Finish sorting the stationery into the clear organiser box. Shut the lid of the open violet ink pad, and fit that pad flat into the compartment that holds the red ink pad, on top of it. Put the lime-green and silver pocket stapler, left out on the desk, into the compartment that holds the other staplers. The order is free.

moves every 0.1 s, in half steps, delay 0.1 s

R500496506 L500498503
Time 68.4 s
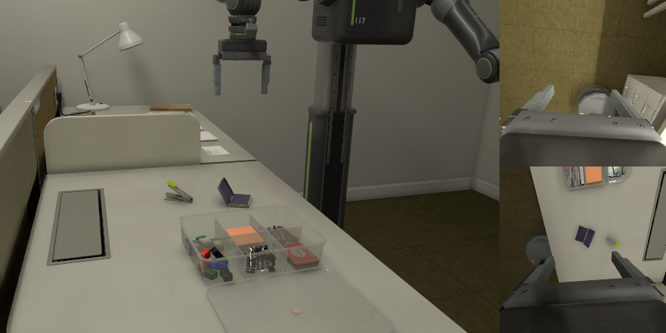C517 R497542547500600500405500469110e456459602 L694558530500600500405500469110e680522600

R500500506e499516501 L502504504
R499512504e499524501 L502516504e500512497
R499528504e499540501 L501530501e500526497
R499542504e496564504 L501542501e498536496
R499550504e495586509 L500552503e499542499
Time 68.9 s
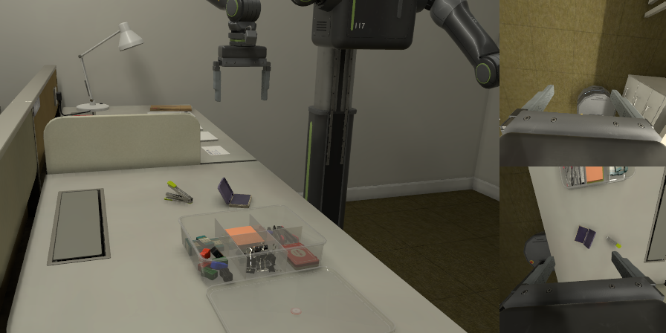C517 R497547547500600500405500469110e456463602 L694564530500600500405500469110e680526600

R500546506e496578507 L500548503e499540499
R500540506e497562503 L502542504e500538497
R500536506e499554501 L503538503e500536497
R500534506e500550500 L503538503e500536497
R500532503e500544500 L500534503e498534496
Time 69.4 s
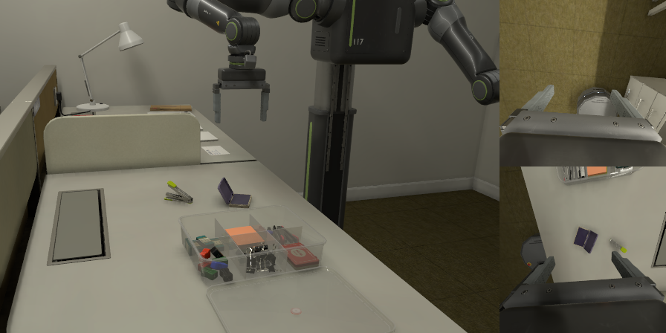C517 R497560547500600500405500469110e455480603 L694577530500600500405500469110e680538600

R499532504e501538499 L500532503e500536494
R499524504e504512493 L500524503e501534493
L500510503
R500498506
L503498503
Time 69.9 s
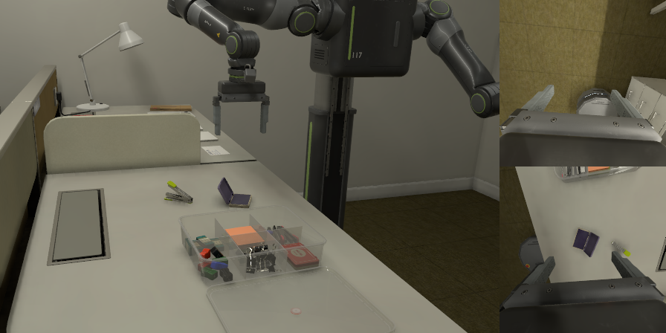C517 R497567547500600500405500469110e456484602 L694583530500600500405500469110e680548600

hold
hold
R482512505500490500460
R465528506500478500460
R449542508500468500460
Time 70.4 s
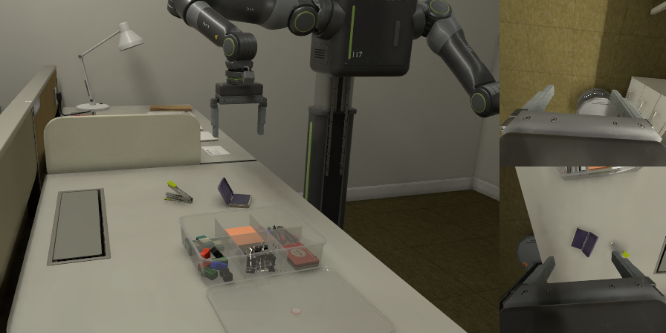C517 R494569547500600501407500464110e456484602 L695583530500600500405500469110e680547600

R437554509499460501500
R430560508499456501500
R428562507499454501460 L500500503
R428560507499454501460
R428558507499454501469
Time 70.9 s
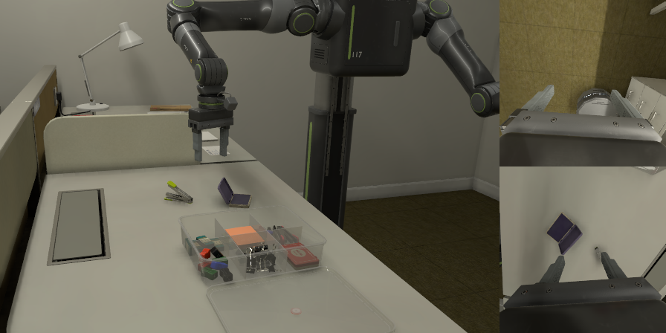C517 R476586548500600500428500430070e454496610 L694583530500600500405500469110e680547600

R428550507500452500500
R431540507500452500500
R445528506499462501500
R462518506499474501500
R480506504499486501500
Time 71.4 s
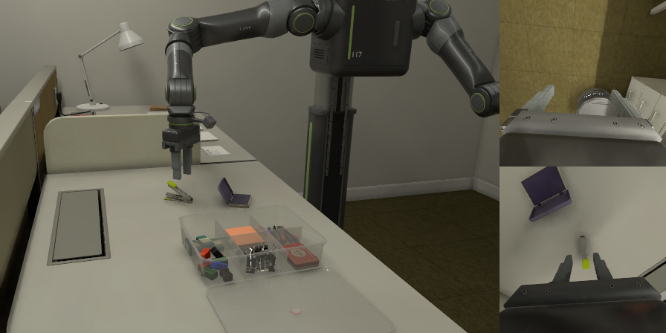C517 R459597550501600500459500409040e454509615 L694583530500600500405500469110e680547600

hold
hold
hold
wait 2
R502496504
hold
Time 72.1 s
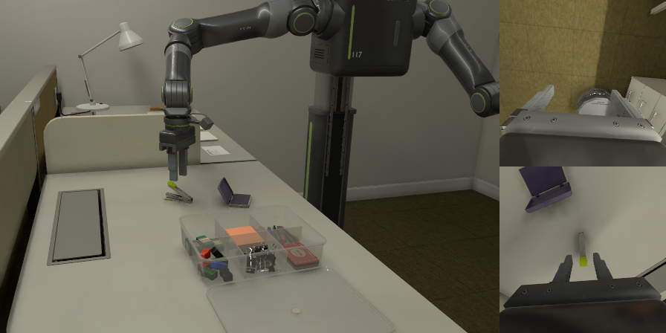C517 R457598550500600500465500406040e454510616 L694583530500600500405500469110e680547600

R502496504
hold
hold
R504512501
R506530500500498500500
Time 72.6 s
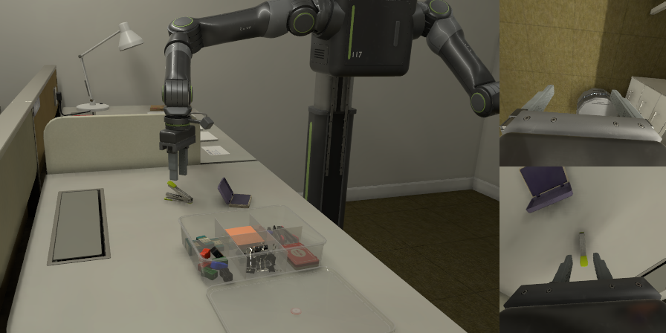C517 R457598550500600500465500406040e454509616 L694583530500600500405500469110e680547600

R503540500
R501542501
R500536503
R500526503
R503512503
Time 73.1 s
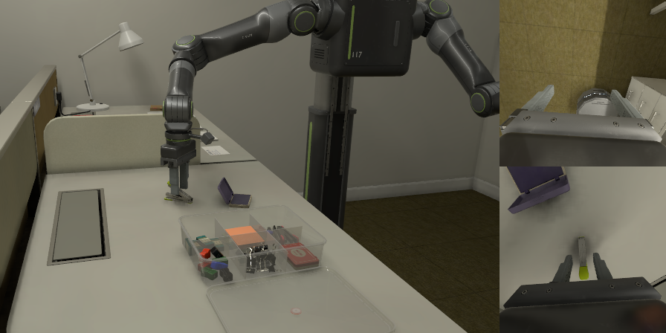C517 R457609550500600500466500406040e458523617 L694583530500600500405500469110e680547600

hold
hold
R500498503499500501469
hold
R500498503500500500500
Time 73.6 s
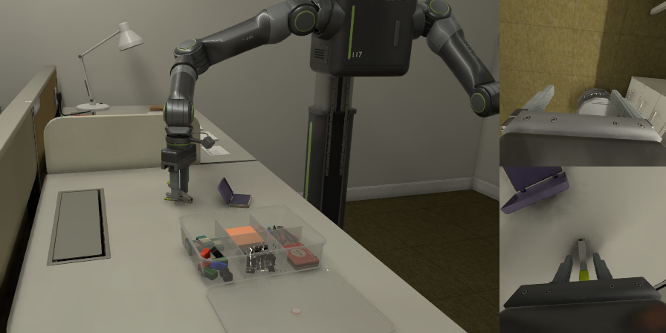C517 R457610550500600500466500406040e459525617 L694583530500600500405500469110e680547600

hold
hold
hold
hold
hold
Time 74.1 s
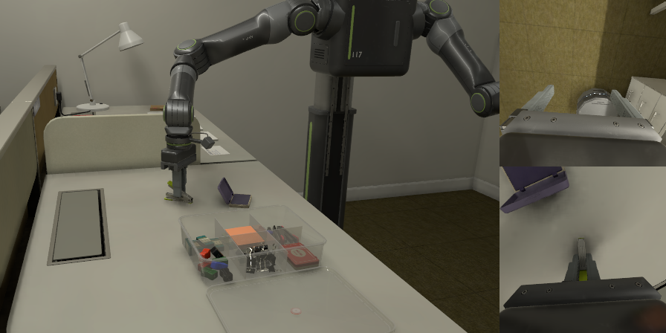C517 R457611550500600500466500406012e459525617 L694583530500600500405500469110e680547600

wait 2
R501474501
R501448501
R510424495
R522416488500502500500
R544432467500512500500
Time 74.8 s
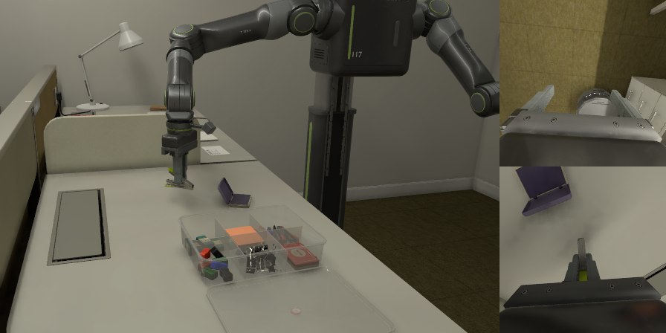C517 R459598548500600500465499406012e455514616 L694583530500600500405500469110e680547600

R563460449501524499500
R573482439500526500500
R577496435500524500500
R578500436499524499500
R578500436497524500500
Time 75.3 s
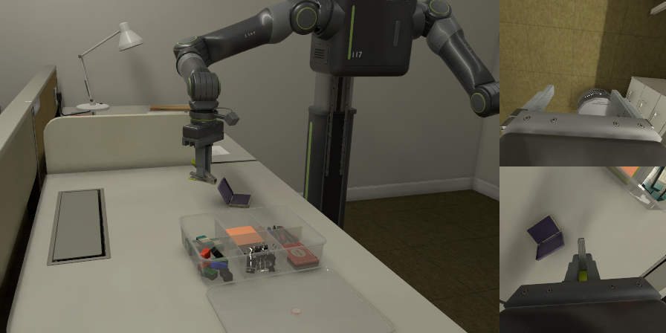C517 R477591532500600500447500416012e460522605 L694583530500600500405500469110e680547600

R577500438499524501500
R577500438500524500500
R578500436500524500500
R578500436500524500500
R578500436499524501500
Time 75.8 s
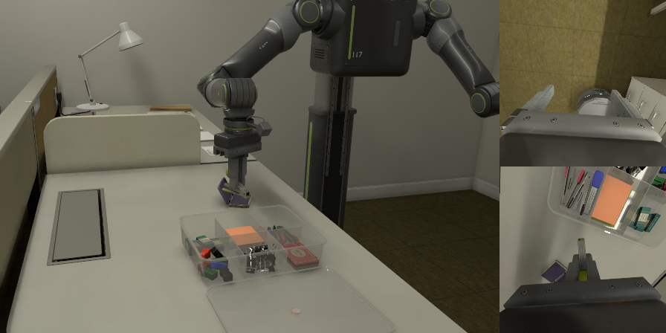C517 R496592516500600500430500429012e480542587 L694583530500600500405500469110e680547600

R577500438499524501500
R574500441500524500500
R567498445499522499500
R552498458497516500500
R536498473499510501500
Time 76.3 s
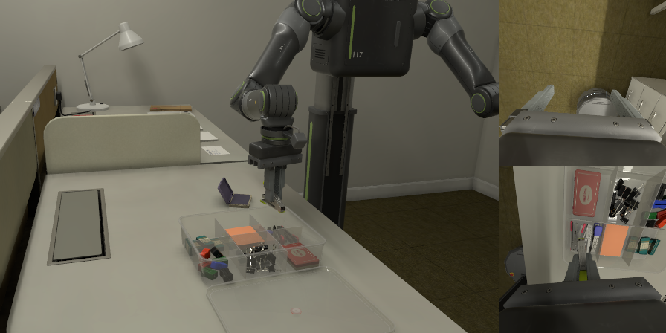C517 R518592497500600500415500448012e503548570 L694583530500600500405500469110e680547600

R518498489
R507496498499502499500
hold
hold
R502520504
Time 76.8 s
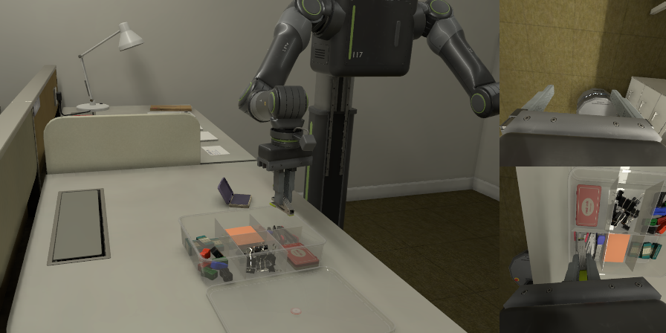C517 R522592494500600500413500451012e508548566 L694583530500600500405500469110e680547600

R503542503
R504550501
R503546503
R502534504
R502522504
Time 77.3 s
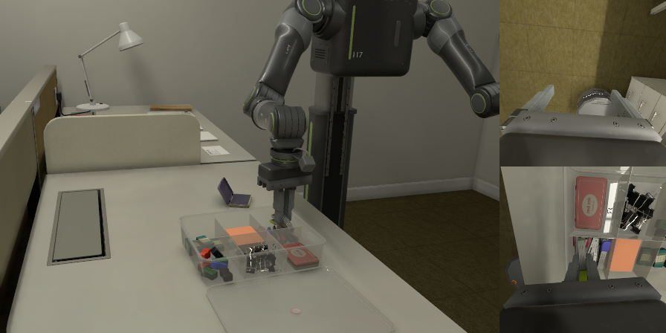C517 R522603494500600500413500451012e511550567 L694583530500600500405500469110e680547600

R500508503
R500500503
hold
hold
R500498503500500500510
R500498503500500500505
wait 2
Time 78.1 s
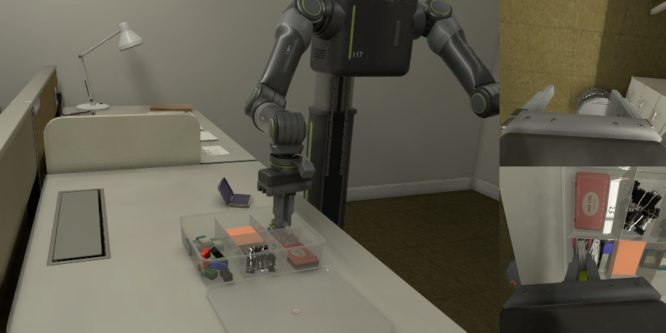C517 R522606494500600500413500451012e512551567 L694583530500600500405500469110e680547600

hold
hold
hold
hold
R501478501
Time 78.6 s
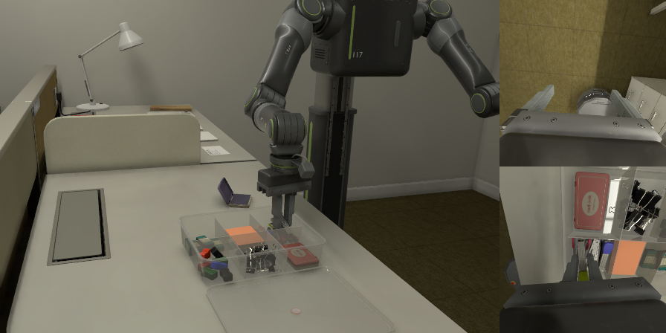C517 R522606494500600500413500451017e512551567 L694583530500600500405500469110e680547600

R501458501
R502442504
R500434508
R491434522500506500500
R482444543500514500540
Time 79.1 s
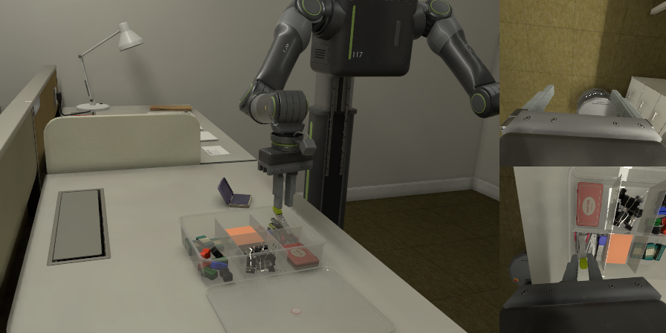C517 R522593495500600500413500452017e509549567 L694583530500600500405500469110e680547600

R469470569500520500540
R459496585500524500540
R457508591500528500540
R457512591501528499540
R457514591501528499540
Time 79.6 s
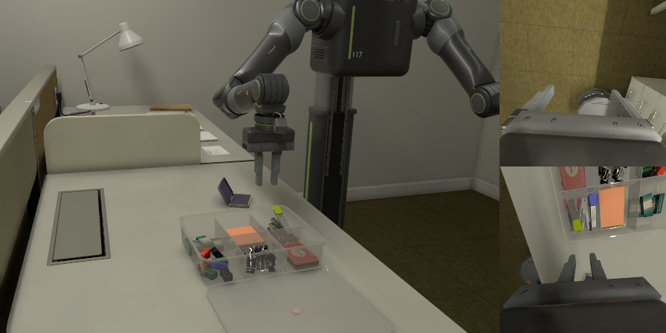C517 R512589515500600499404499472034e491549581 L694583530500600500405500469110e680547600

R457512591500528500540
R457512591500528500540
R458512589501528499529
R461512586501526499500
R463510581500524500500
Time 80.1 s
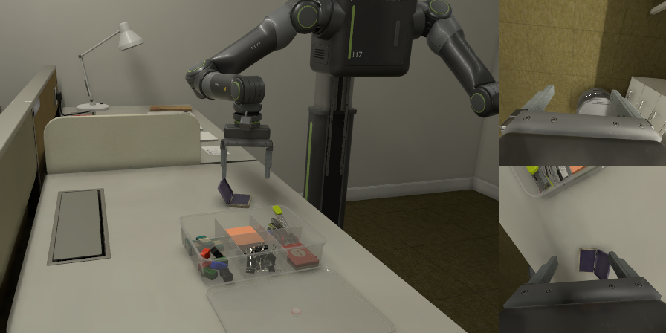C517 R500593540500600500400500498099e469539604 L694583530500600500405500469110e680547600

R471506563500518500500
R480504542500512500500
R491502522
hold
hold
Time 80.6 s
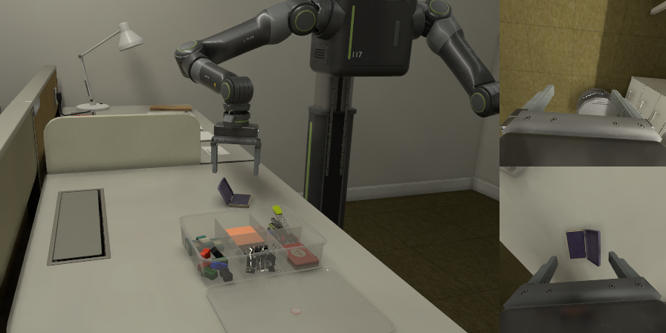C517 R494595552500600499401500511099e459526615 L694583530500600500405500469110e680547600

hold
R500520500
R501544499500502500500
R503560500
R501564501
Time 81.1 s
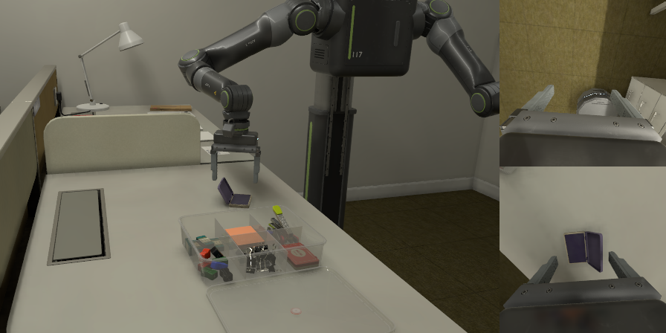C517 R494602551500600500401500512099e462532617 L694583530500600500405500469110e680547600

R500556503
R500542503
R500522503
hold
hold
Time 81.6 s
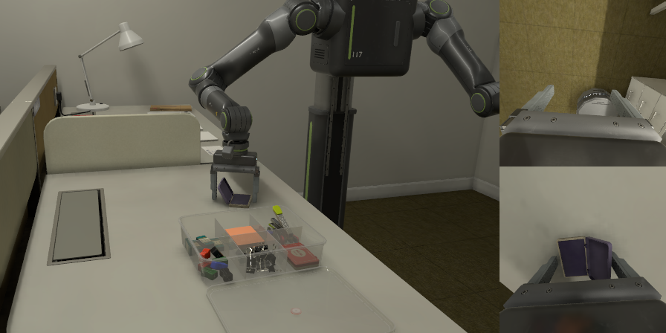C517 R494614551500600500401500512099e470545620 L694583530500600500405500469110e680547600

R501496501500500500462
hold
hold
hold
hold
hold
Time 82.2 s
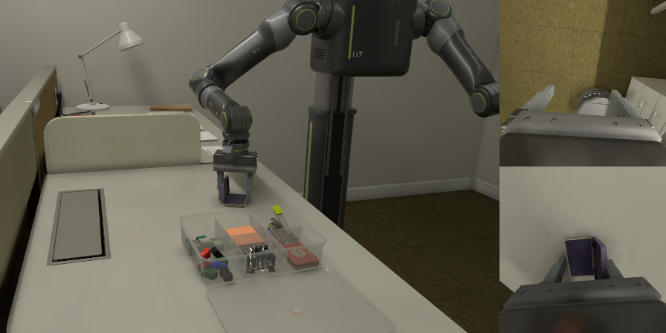C517 R494613551500600500401500512060e470545619 L694583530500600500405500469110e680547600

R500496503
R502482504
R503466503
R500452503
R500446503
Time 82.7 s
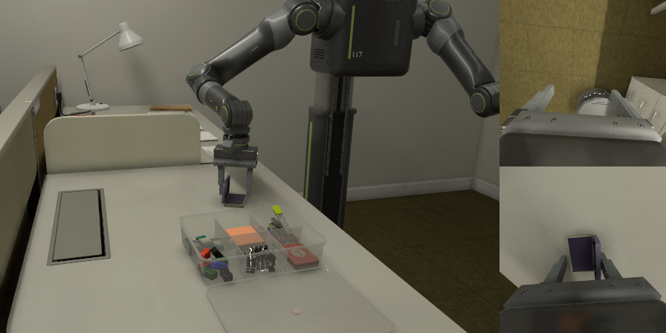C517 R494609551500600500401500512061e468542619 L694583530500600500405500469110e680547600

R500452503
R501468501
R514488499
R528506499
R535518497
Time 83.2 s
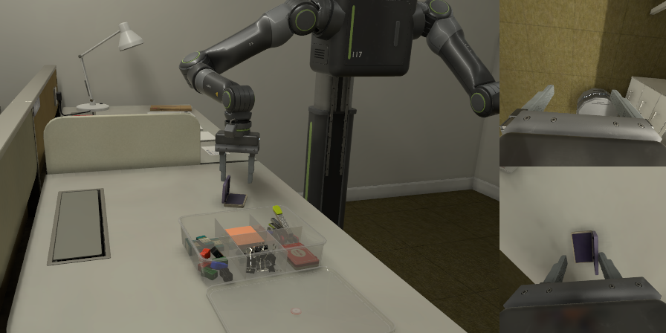C517 R496600551500600500401500512061e463534616 L694583530500600500405500469110e680547600

R537522499
R535528500
R533532500
R524530500
R513524501
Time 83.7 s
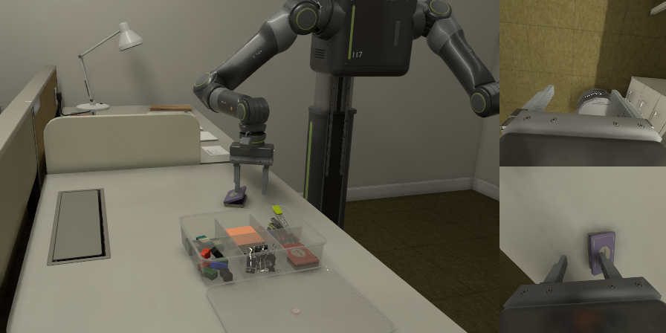C517 R505608550500600500401500512061e473549617 L694583530500600500405500469110e680547600

R506520500
R501516501
R500512503
hold
hold
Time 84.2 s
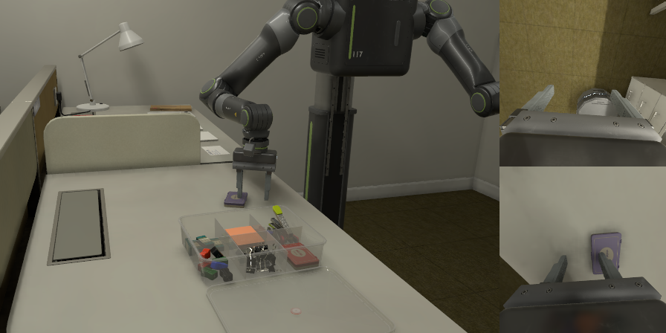C517 R506611550499600500401499511061e478553617 L695583530500600500405500469110e680547600

hold
R500494503
R496480502500500497508
R475480504
R456490509
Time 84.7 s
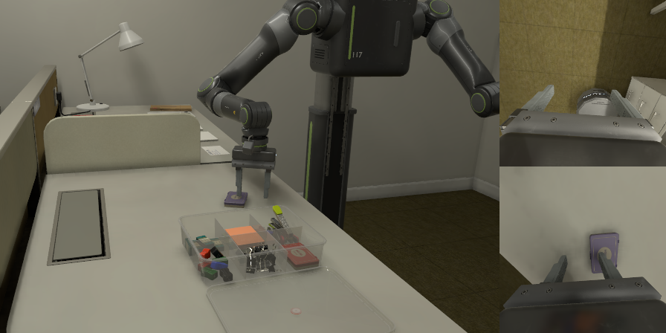C517 R505609550499600500401499511061e476552617 L694583530500600500405500469110e680547600

R451496509
R458498507499502499500
R476512505
R493524502500500500500
R501516501
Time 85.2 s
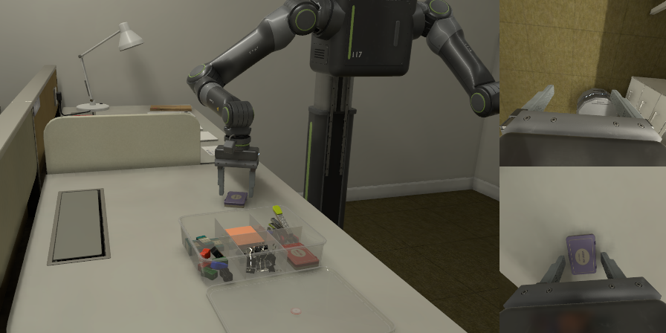C517 R495610551500600500401500512069e468543619 L694583530500600500405500469110e680547600

hold
hold
R500498503500500500481
hold
hold
hold
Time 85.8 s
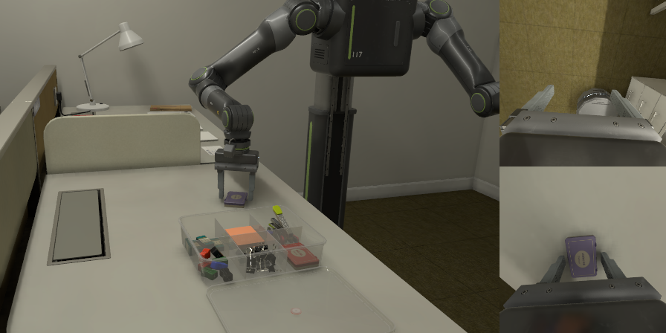C517 R495613551500600500401500512069e470545619 L694583530500600500405500469110e680547600

hold
hold
hold
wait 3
R501474501
R503446500
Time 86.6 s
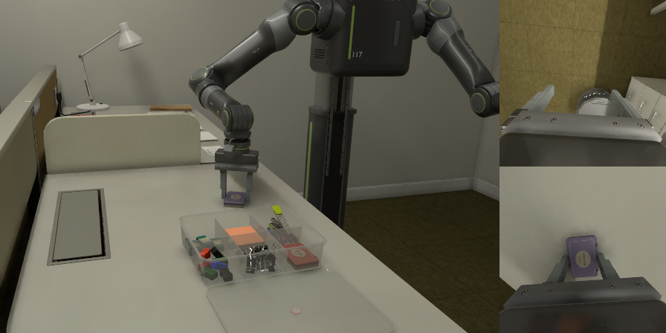C517 R495612551500600500401500512055e470545619 L694583530500600500405500469110e680547600

R507424487500498500500
R514414470500496500500
R525426444500490500500
R531444422500486500500
R535456412500484500500
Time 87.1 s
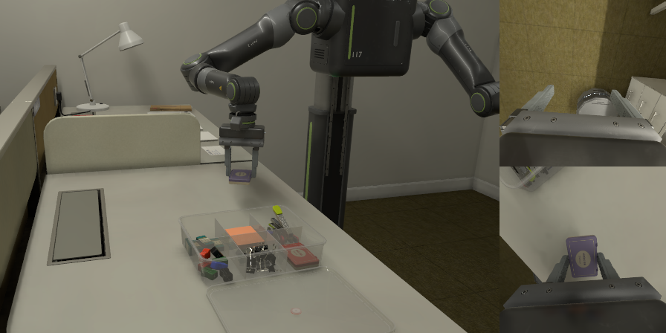C517 R499593541500600500400500507055e465535609 L694583530500600500405500469110e680547600

R538464409499484501500
R538466409499484501500
R538464409499484501500
R538464412499484501500
R539466411500484500500
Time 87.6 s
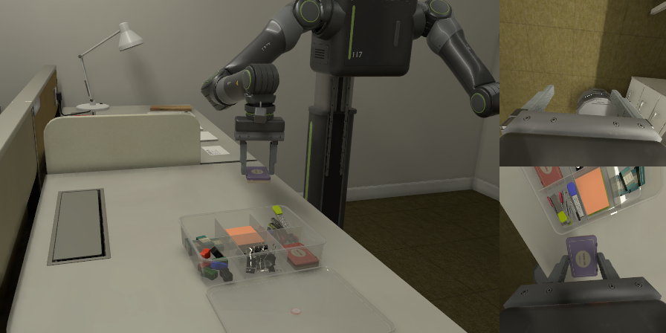C517 R509583515500600500400500491055e482544585 L694583530500600500405500469110e680547600

R538466409500484500500
R536464408497484500500
R538464409497484500500
R536466411499484501500
R535466412499484501500
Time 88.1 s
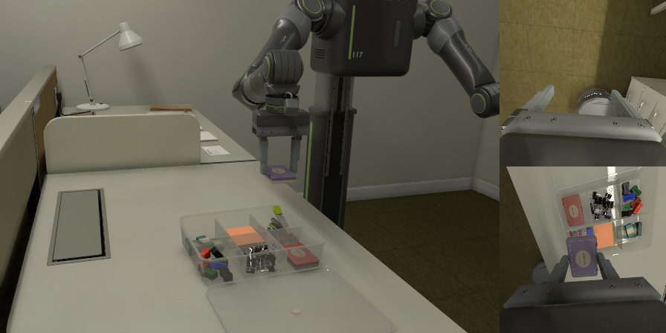C517 R518575492501600501403501477055e504539561 L694583530500600500405500469110e680547600

R532468418497486500500
R526474437496490502500
R517482458497494503500
R506492481499496501500
R501496499
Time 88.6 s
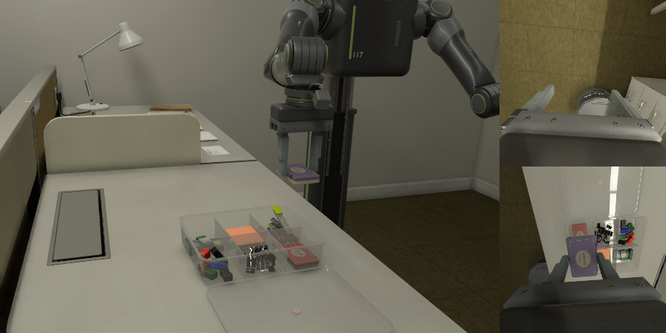C517 R526567471500600500406500465055e523523544 L694583530500600500405500469110e680548600

hold
hold
hold
hold
R502496507
hold
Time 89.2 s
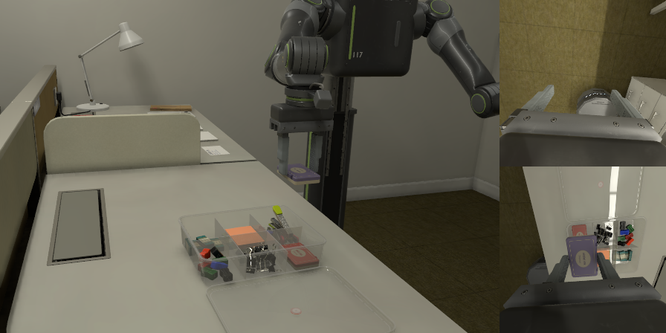C517 R526568470500600500406500465055e523522544 L694583530500600500405500469110e680548600

hold
hold
R500502506 L500502503
R502512504e507510495 L500512503e500510494
R503526506e507526495 L502528504e501526496
R502538504e507534495 L503542503e501536496
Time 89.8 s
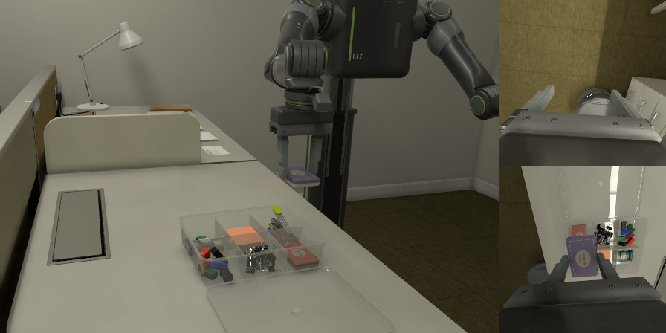C517 R526569471500600500406500465055e523523544 L694585530500600500405500469110e680549600

R502548504e508538497 L501550501e498538496
R502550504e508538497 L500550503e498540496
R502544504e508536497 L499544504e498538496
R502538504e507534495 L500542506e500536497
R500536506e507534495 L502540504e501536496
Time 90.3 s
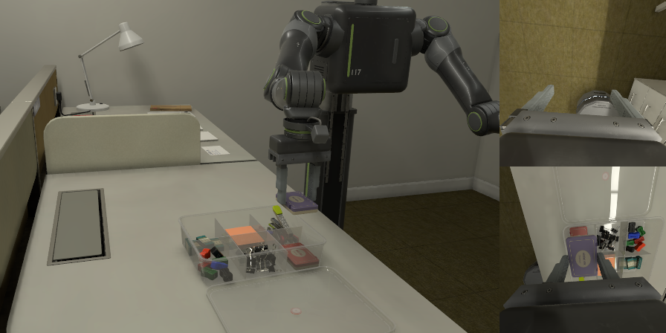C517 R526584471500600500406500465055e523536544 L694599530500600500405500469110e680561600

R500536506e507536495 L501538501e500536494
R502538504e507536495 L501538501e500536494
R502532504e507534495 L500534503e501536496
R502518504e505524494 L500520503e503526494
hold
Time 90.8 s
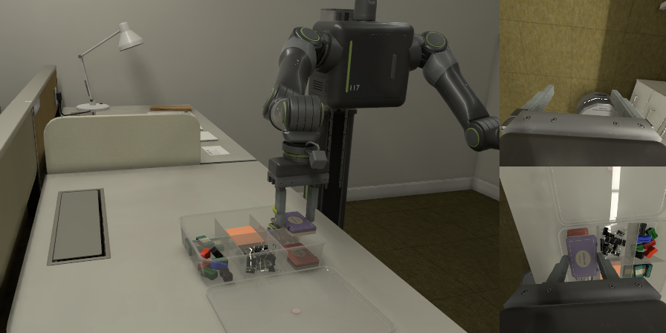C517 R526594471500600500406500465055e523548544 L694610530500600500405500469110e680573600

L502498504
hold
hold
hold
R503514503
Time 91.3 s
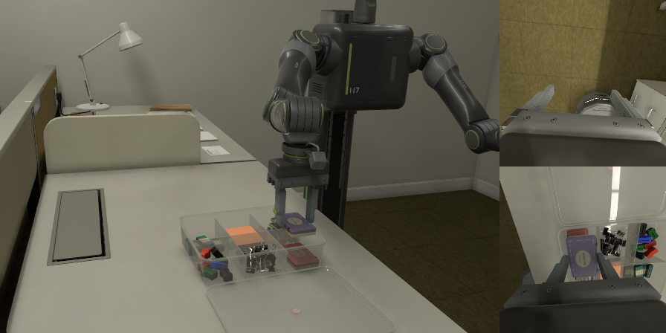C517 R526594471500600500406500465055e523549544 L695610530500600500405500469110e680575600

R503530503
R502538504499502499500
R502538504
R502536504
R502530504
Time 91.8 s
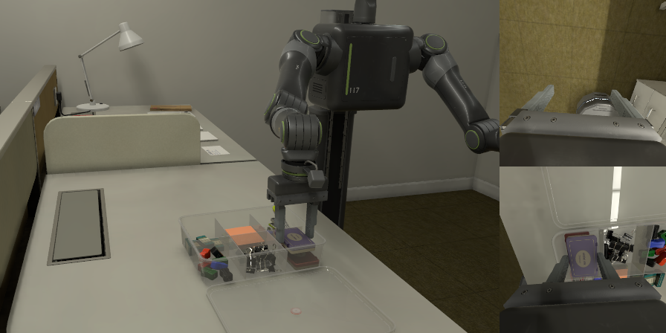C517 R527603471501600500406501466055e525551545 L694610530500600500405500469110e680575600

R502522504
R500514506
R502504507
hold
hold
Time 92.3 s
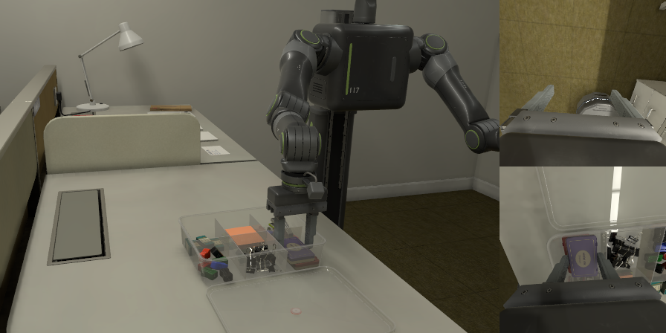C517 R527608470500600499406500466055e526551545 L695610530500600500405500469110e680575600

R500502506500500500510
hold
hold
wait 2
R502502504500500500497
hold
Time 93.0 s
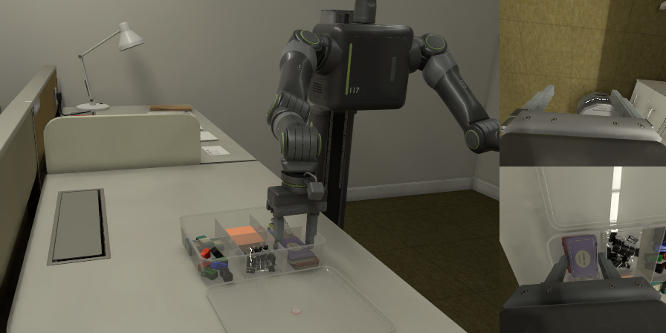C517 R526608470500600499406500465058e526552545 L694610530500600500405500469110e680575600

hold
R502502504500500500508 L500500500
hold
hold
R500494508
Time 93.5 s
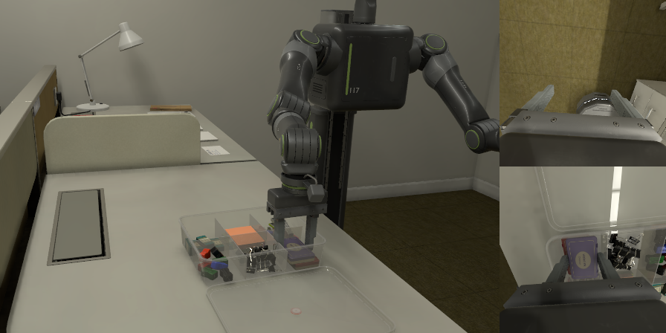C517 R527609470500600500406500465055e526551544 L694610530500600500405500469110e680574600

hold
hold
R502480504
R502462504500500500513
R502444504
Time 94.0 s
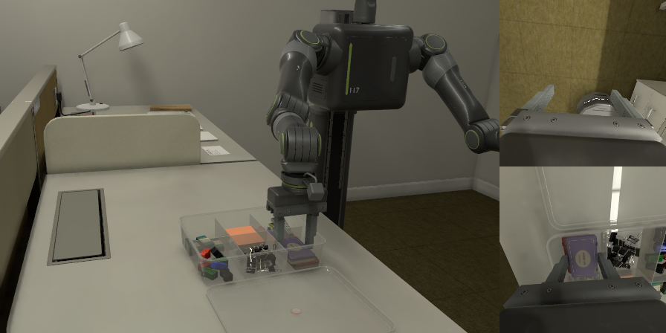C517 R527609471500600500406500465057e526552545 L694610530500600500405500469110e680575600

R500428506
R500418506
R500420506
R502434504
R500454506
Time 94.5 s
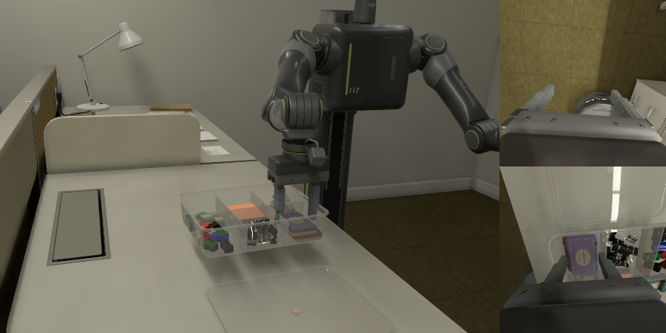C517 R527591470501600499406501466060e523548544 L694610530500600500405500469110e680575600

R500476506
R500490506
hold
hold
hold
hold
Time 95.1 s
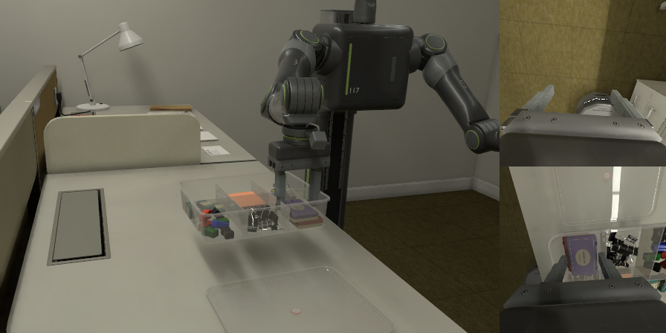C517 R527585470502600499406501465060e522546543 L694610530500600500405500469110e680575600

R500492506
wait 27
R500516506
R500538506
R500552508
R499554507
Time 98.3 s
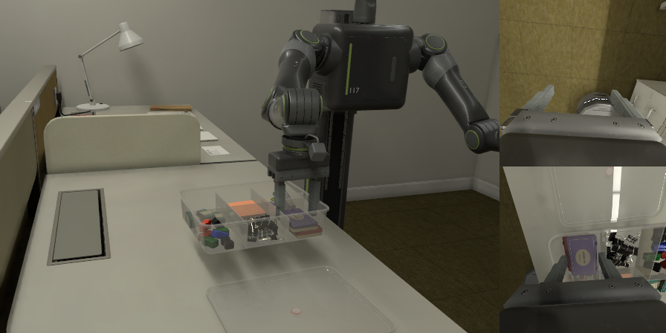C517 R527591470502600499406501465060e522548544 L694610530500600500405500469110e680575600

R499552507
R502544507
R502528507
R500514506 L502498504
R500506506
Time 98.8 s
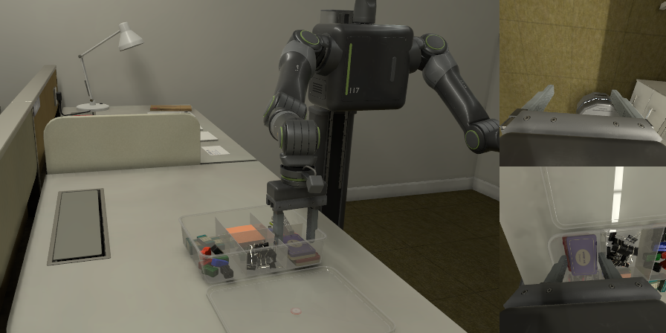C517 R526606470501600499406501465060e524552545 L694610530500600500405500469110e680575600

R502508507
R500504506
hold
hold
R500498506497500500494
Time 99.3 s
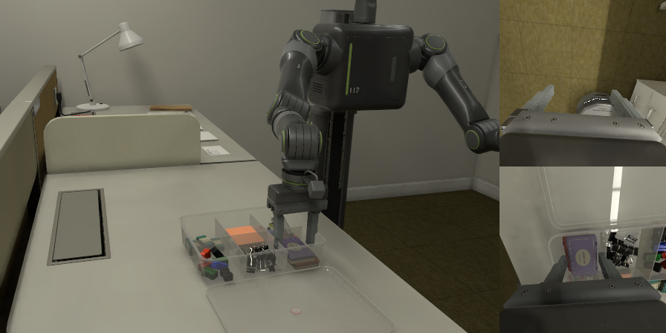C517 R527607471500600501406500465060e526551544 L694610530500600500405500469110e680575600

hold
hold
hold
hold
hold
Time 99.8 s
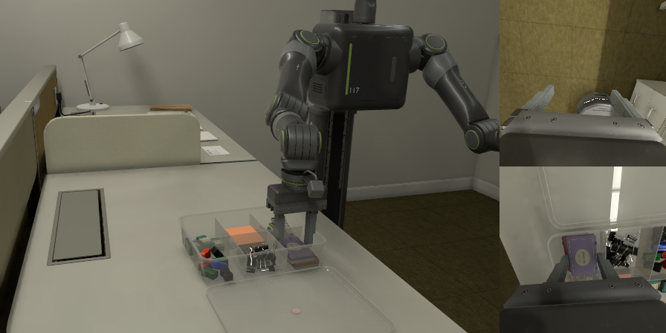C517 R526607471500600500406500465054e525552545 L694610530500600500405500469110e680575600

hold
R502484504
R502470504
R502452504
R500440506
R500430506
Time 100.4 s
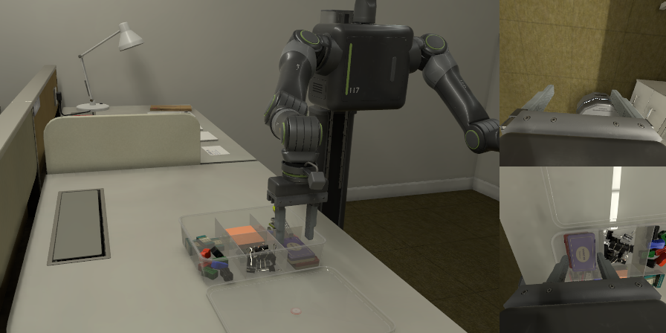C517 R527602471500600500406500465054e524551545 L694610530500600500405500469110e680575600

R502426504
R502438504
R502458504
R502478504
hold
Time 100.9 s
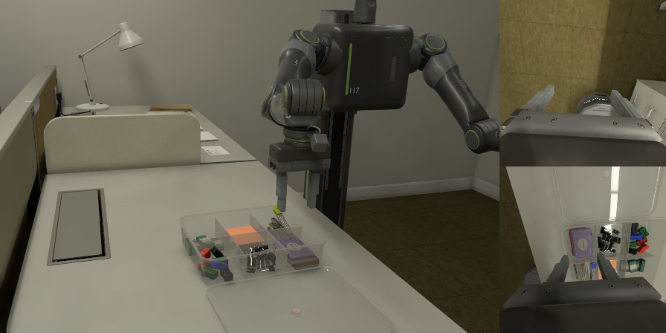C517 R527586471500600500406500465054e522546543 L694610530500600500405500469110e680575600

hold
hold
R502496504
hold
hold
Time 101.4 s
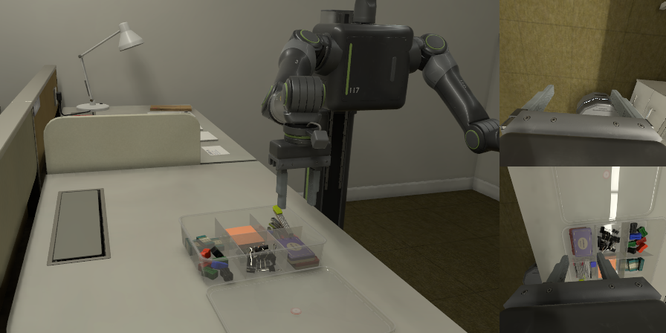C517 R527585471500600500406500465054e522546543 L694610530500600500405500469110e680575600

hold
hold
hold
hold
hold
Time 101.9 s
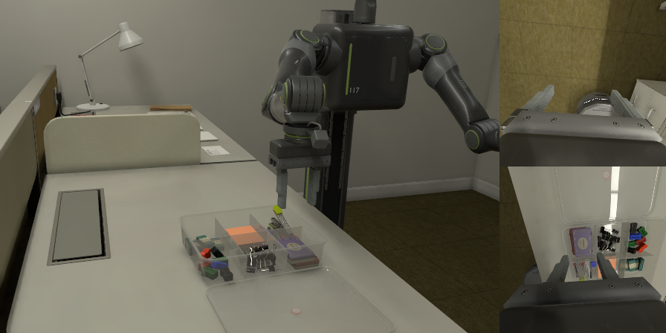C517 R527585471500600500406500465054e522546543 L694610530500600500405500469110e680575600

done
